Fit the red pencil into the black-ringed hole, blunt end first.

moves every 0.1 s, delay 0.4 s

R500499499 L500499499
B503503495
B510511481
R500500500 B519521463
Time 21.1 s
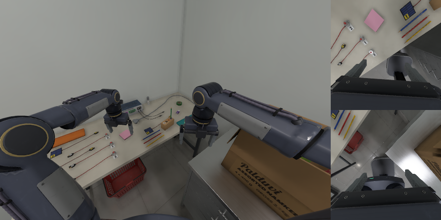C536 R532601324500600500600500490110e574541258 L438621358500600500600500490110e428546282

L499501501 B528530447
B534536438
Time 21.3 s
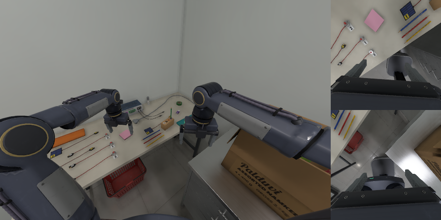C536 R532601324500600500600500490110e574541258 L438621358500600500600500490110e428546282

B536537435
B535537435
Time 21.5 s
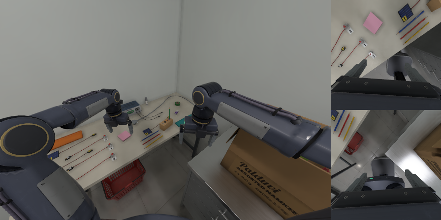C536 R532601324500600500600500490110e573541259 L438621359500600500600500490110e427546283

B530532444
B523524457
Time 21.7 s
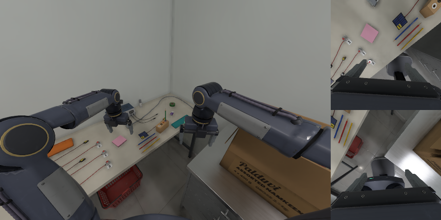C536 R532601324500600500600500490110e575541258 L438621358500600500600500490110e429546279

B513513476
hold
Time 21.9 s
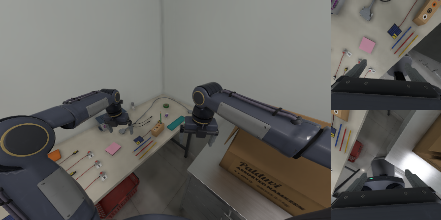C536 R533601324500600500600500490110e576541258 L438622358500600500600500490110e429546279

hold
hold
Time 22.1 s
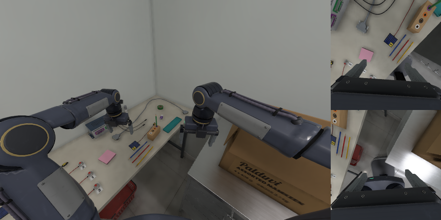C536 R533601324500600500600500490110e576541257 L438622358500600499599500490110e429546279

hold
hold
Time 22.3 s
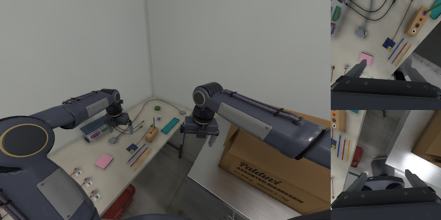C536 R533601323500600500600500490110e575541256 L438622358500600499599500490110e429546281

hold
hold
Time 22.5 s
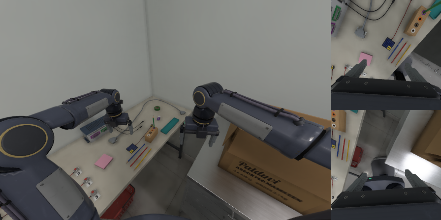C536 R533601324500600500600500490110e574541257 L438621358500600500599500490110e428546282

L510506496497502500486
L519515493493505501460
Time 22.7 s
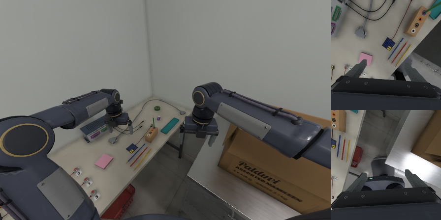C536 R532601324500600500600500490110e574541258 L438621358500600500600500490110e428546282

L528528489487510503460
L531535487482514504460
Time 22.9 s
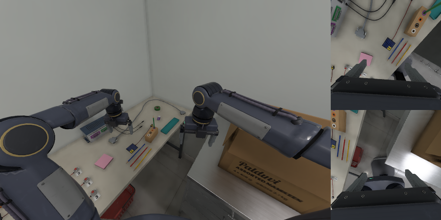C536 R532601324500600500600500490110e574541258 L438621358500600500600500490110e428546282

L529539487479517505460
L524541488478518507460
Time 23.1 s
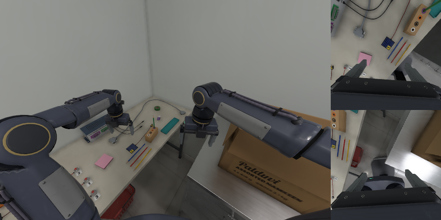C536 R532601324500600500600500490110e574541258 L441623357500600497599500488109e428546283

L517543490479517508460
L513545491481515509460
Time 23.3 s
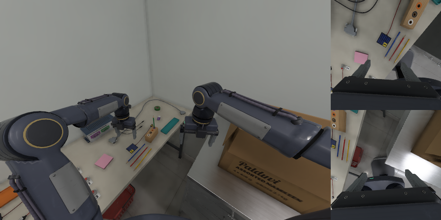C536 R532601324500600500600500490110e574541258 L445628356498599489598501483087e430548288

L509543493486512507473
L505537495491508505500
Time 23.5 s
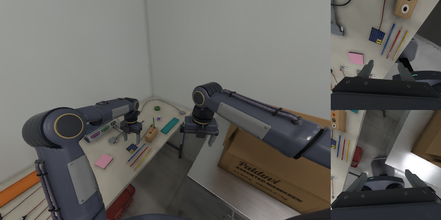C536 R532601324500600500600500490110e574541258 L451636353492596475596500471070e434551298

L502528498496504503500
L501520499
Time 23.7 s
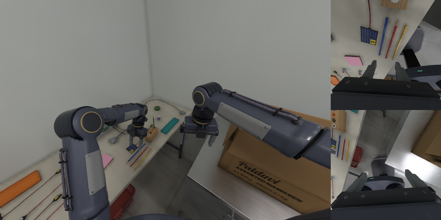C536 R532601324500600500600500490110e574541258 L455648351480589459590500456046e440557308

L500510499
hold
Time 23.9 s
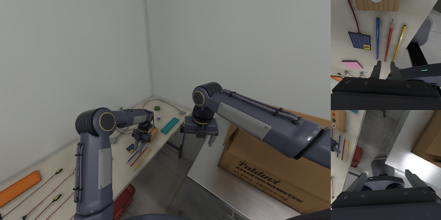C536 R532601324500600500600500490110e574541257 L457657349472584453586500449026e445564316

hold
hold
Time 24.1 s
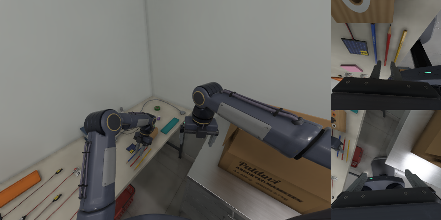C536 R532601324500600500600500490110e574541257 L458663349469582451585500447026e447568320

hold
hold
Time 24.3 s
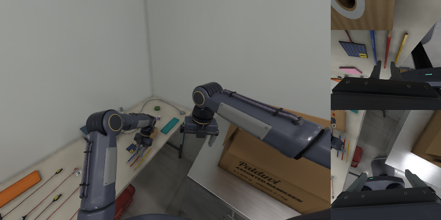C536 R532601324500600500600500490110e574541257 L458664349469582451585500447026e448570321

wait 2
L500500499
L500502498
L499504498
L499505498
L499505499
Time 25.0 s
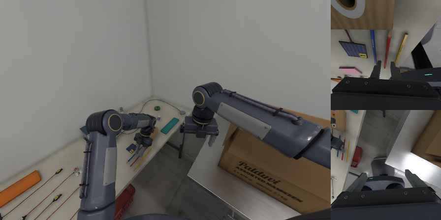C536 R532601324500600500600500490110e574541257 L458664349469582451585500447026e448570321

L500505499
L500504499
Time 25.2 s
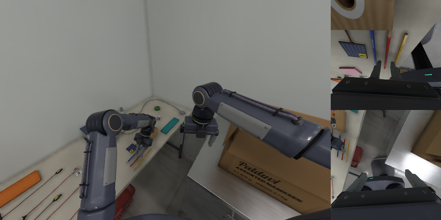C536 R532601324500600500600500490110e574541257 L458665349469582452585500447026e448570321

L500504499
L499504499
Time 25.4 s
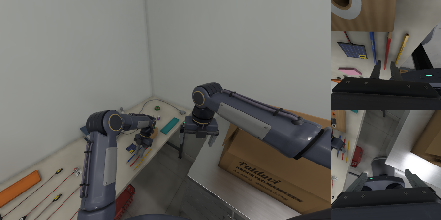C536 R532601324500600500600500490110e574541257 L457666349469582451585500447026e448570321

L500505499
L500499499
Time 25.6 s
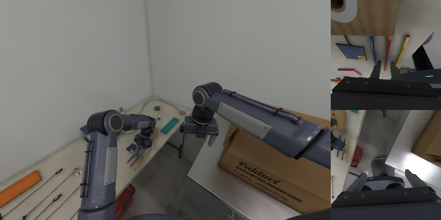C536 R532601324500600500600500490110e574541257 L457667349469582451585500447026e448571322

hold
hold
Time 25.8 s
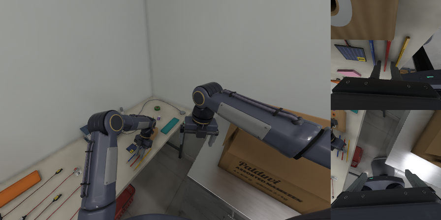C536 R532601324500600500600500490110e574541257 L457668349469582451585500447026e448571322

hold
hold
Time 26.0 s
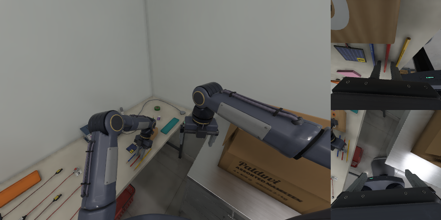C536 R532601324500600500600500490110e574541258 L457668349469582451585500447026e448571323

hold
L500499499500500500474
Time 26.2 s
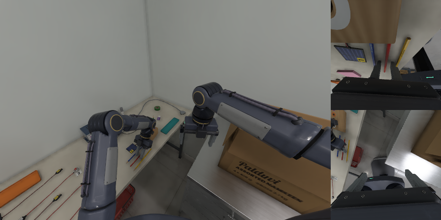C536 R532601324500600500600500490110e574541257 L457668349469582451585500447026e448571322

hold
hold
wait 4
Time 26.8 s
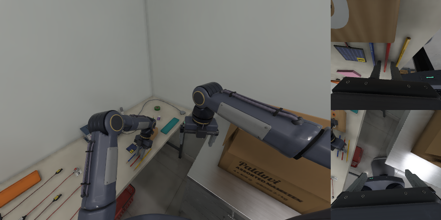C536 R532601324500600500600500490110e574541257 L457668349469582451585500447026e448571322

hold
L499488496
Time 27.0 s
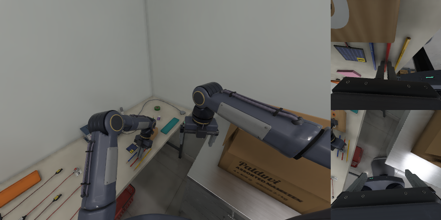C536 R532601324500600500600500490110e574541257 L457668349469582451585500447007e448571322

L497475493502502498500
L496462492508507494500
L496454492514512489500
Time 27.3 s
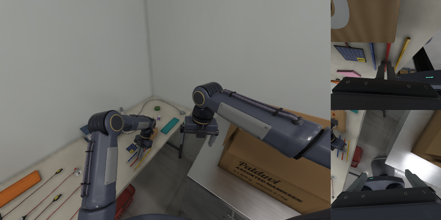C536 R532601324500600500600500490110e574541257 L457668349469582451585500447006e448571322

L498454497517515486500
L500458502518517485500
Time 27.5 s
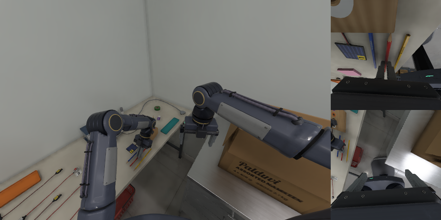C536 R532601324500600500600500490110e574541257 L457667348469582451585500447006e448570321

L502464507516517484500
L503467510515516482500
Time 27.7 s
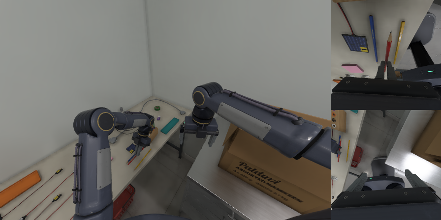C536 R532601324500600500600500490110e574541257 L456657347471587460581500441006e444563315

L504471513514516481500
L505472516514516480500
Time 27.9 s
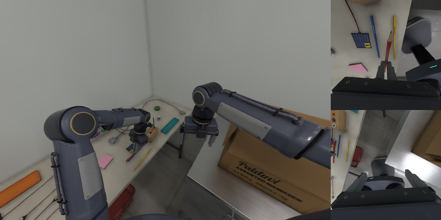C536 R532601324500600500600500490110e574541258 L456649346476593471576499434006e439554304

L507474518512516480500
L508476520511516479500
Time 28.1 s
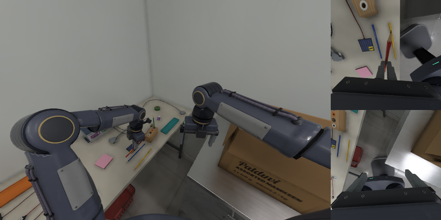C536 R532601324500600500600500490110e574541258 L456642348484598486566500425006e433549294

L509478523510517479500
L510480524509517478500
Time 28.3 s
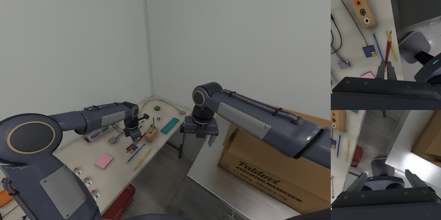C536 R532601324500600500600500490110e574541258 L457634351500600499555499416006e429547286

L511483526507517477500
L512485529506516477500
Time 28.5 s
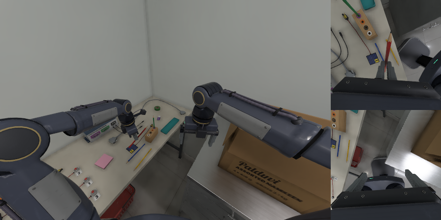C536 R532601324500600500600500490110e574541258 L458630355511599505547499412006e426546282

L514488532504516476500
L516493535503517476500
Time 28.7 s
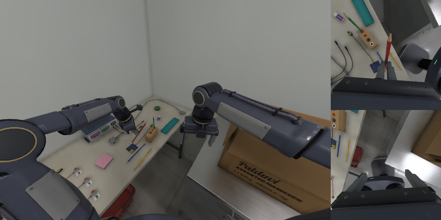C536 R532601324500600500600500490110e574541258 L460625359527596510536500407006e424547281

L517504538502517476500
L517516537500515478500
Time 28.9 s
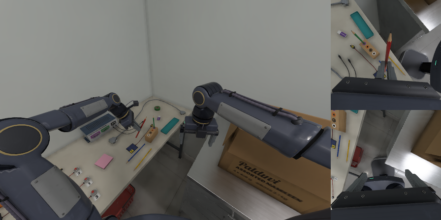C536 R532601324500600500600500490110e574541258 L463621367548587510521500402006e421549285

L513527528499510485500
L509532517500505492500
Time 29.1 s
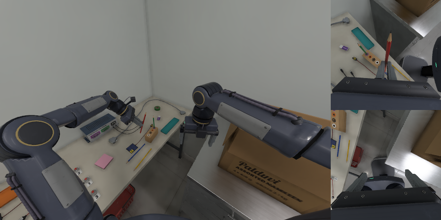C536 R532601324500600500600500490110e574541258 L466619374563577505509499400006e419554292

L505526505
L502520500
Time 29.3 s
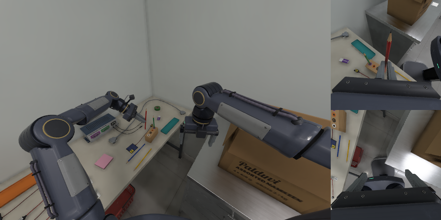C536 R532601324500600500600500490110e574541258 L469620382575566498497500400006e416564304

L500511499
hold
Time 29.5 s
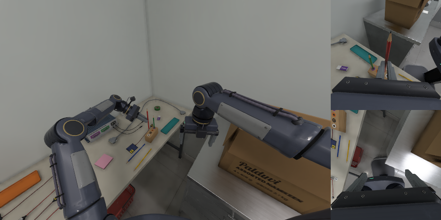C536 R532601324500600500600500490110e574541257 L472626387581558492490499400006e416575314

hold
L501499499
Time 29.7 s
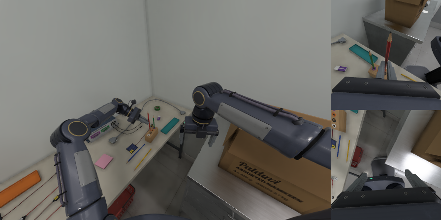C536 R532601324500600500600500490110e574541257 L472632388582557492490500401006e415579317

hold
hold
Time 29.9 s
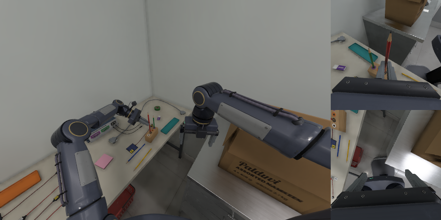C536 R532601324500600500600500490110e574541257 L472634389582557492490500400006e415580318

L501500499
L501502499500501500500
L501504500
L501505500
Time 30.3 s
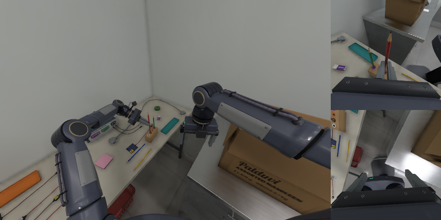C536 R532601324500600500600500490110e574541257 L472634389582557492490500400006e415580318

L501505499
L500505498
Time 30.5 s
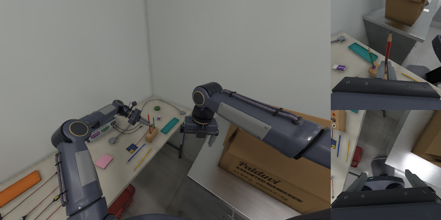C536 R532601324500600500600500490110e574541257 L472634389582557492490500400006e415580318

L500505498
L500505499
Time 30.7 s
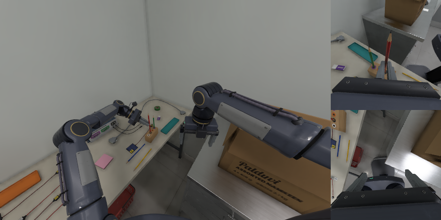C536 R532601324500600500600500490110e574541257 L472635389582557491489500401006e415581318

L501506499
L501505499
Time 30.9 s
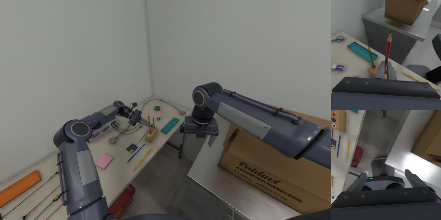C536 R532601324500600500600500490110e574541257 L473636389582557491489500401006e415582319

L500505499
L500504499
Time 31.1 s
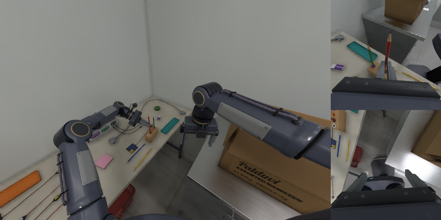C536 R532601324500600500600500490110e574541257 L472638389582557491489500401006e415582319

L500505499
L501505499
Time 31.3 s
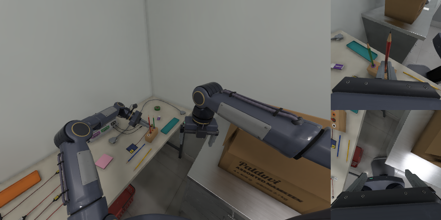C536 R532601324500600500600500490110e574541257 L473639389582557491489500401006e415583319

L501505499
L501505499
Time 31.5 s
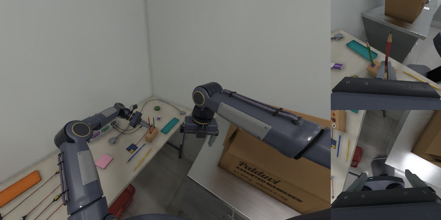C536 R532601324500600500600500490110e574541257 L472640389582557491489500401006e415583319

L500505499
L500505499
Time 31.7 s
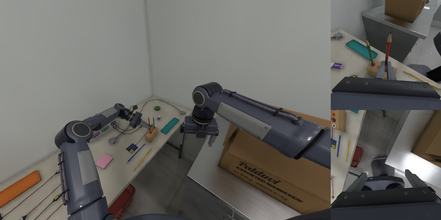C536 R532601324500600500600500490110e574541257 L472641389582557491489500401006e415584320

L500505499
L501505499
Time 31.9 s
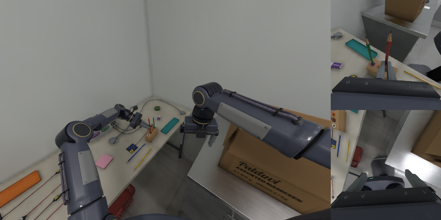C536 R532601324500600500600500490110e574541257 L472643389582557491489500401006e415584320

L501505499
L500505499
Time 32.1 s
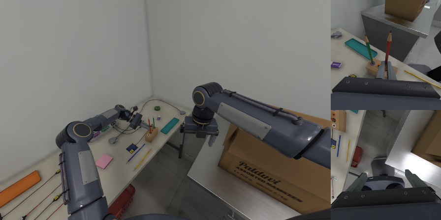C536 R532601324500600500600500490110e574541257 L472644389582557491489500401006e415585320

L500505499
L500505499
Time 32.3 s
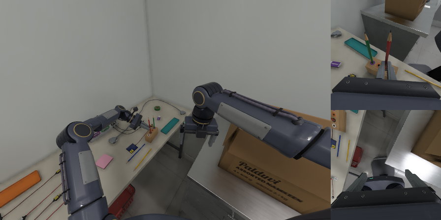C536 R532601324500600500600500490110e574541257 L472645389582557491489500401006e414585320

L501505499
L501505499
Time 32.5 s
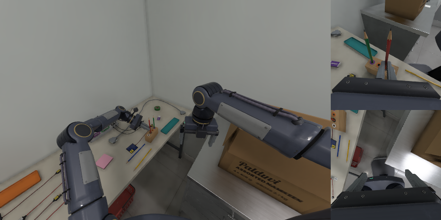C536 R532601324500600500600500490110e574541257 L472646389582557491489500401006e414586321

L500505499
L500505499
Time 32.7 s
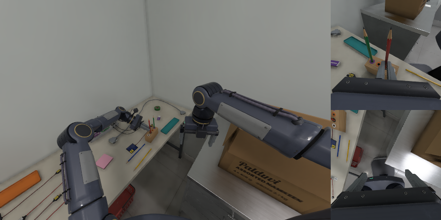C536 R532601324500600500600500490110e574541257 L472647389582557491489500401006e414586321

L500503499
hold
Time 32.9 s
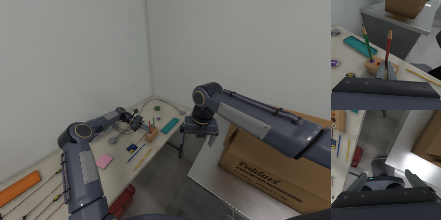C536 R532601324500600500600500490110e574541257 L472649389582557491489500401006e414587321

hold
L501499499500500500513
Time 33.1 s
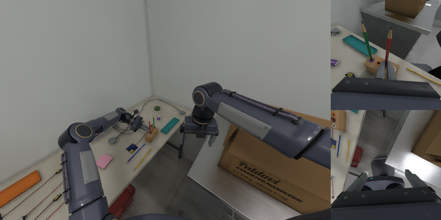C536 R532601324500600500600500490110e574541257 L472650389582557491489500401006e414588321

hold
hold
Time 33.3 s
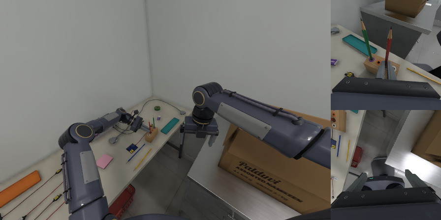C536 R532601324500600500600500490110e574541257 L472651389582557491489500401006e414588322

hold
L499499499
L493496499
L486491500
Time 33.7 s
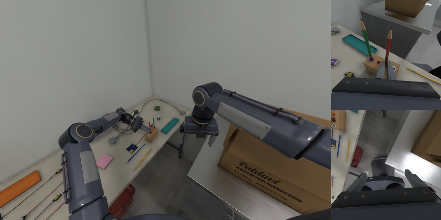C536 R532601324500600500600500490110e574541257 L473651389582557491489500401009e414588322

L476484502
L470480502
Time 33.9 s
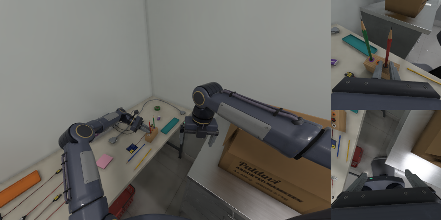C536 R532601324500600500600500490110e574541257 L473651389582557491489500401019e414588322

L465478503
L466479503
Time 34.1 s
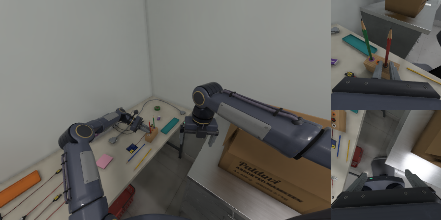C536 R532601324500600500600500490110e574541257 L471650389582557491489500401019e414588321

L472483502
L479487501
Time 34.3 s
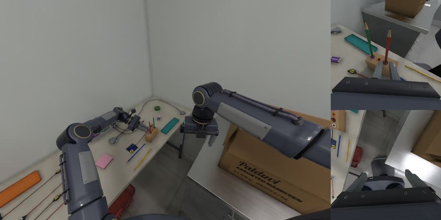C536 R532601324500600500600500490110e574541257 L467648389582557491489500401019e413588321

L489493500
L497497499
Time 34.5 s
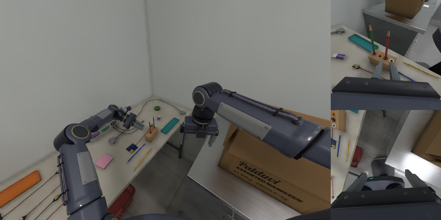C536 R532601324500600500600500490110e574541257 L459643390582557491489500401019e411588320

hold
hold
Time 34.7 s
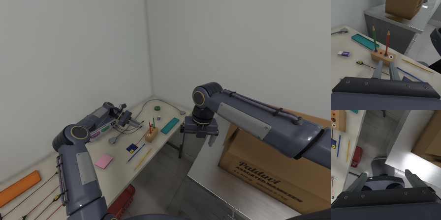C536 R532601324500600500600500490110e574541257 L454640391582557491489500401019e410588319

hold
hold
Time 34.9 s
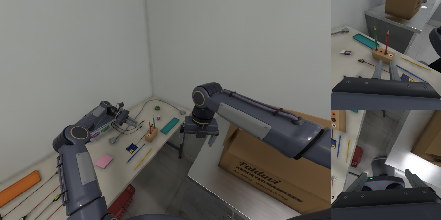C536 R532601324500600500600500490110e574541257 L450638391582557491489500401019e410589320

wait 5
L501498498
hold
L501499499
hold
hold
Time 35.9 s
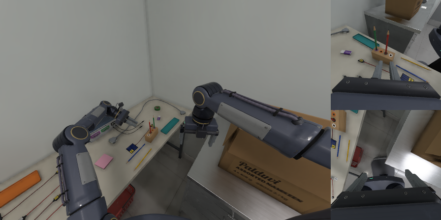C536 R532601324500600500600500490110e574541257 L450638391582557491489500401019e410589319

hold
hold
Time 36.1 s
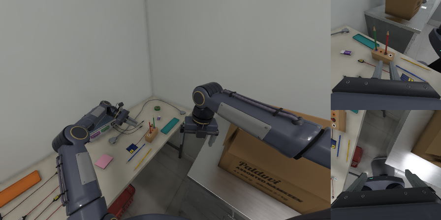C536 R532601324500600500600500490110e574541257 L450637391582557491489500401019e410589319

hold
hold
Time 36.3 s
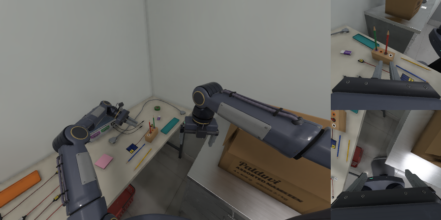C536 R532601324500600500600500490110e574541257 L450638391582557491489500401019e410589319

hold
hold
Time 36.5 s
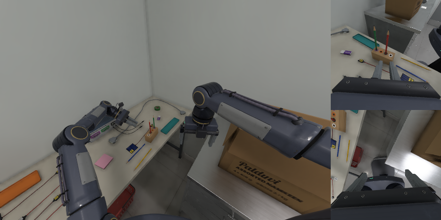C536 R532601324500600500600500490110e574541257 L450638391582557491489500401019e410589319

hold
hold
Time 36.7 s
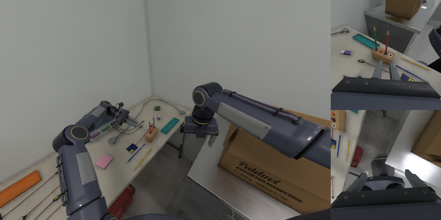C536 R532601324500600500600500490110e574541257 L450638391582557491489500401019e410589319

done
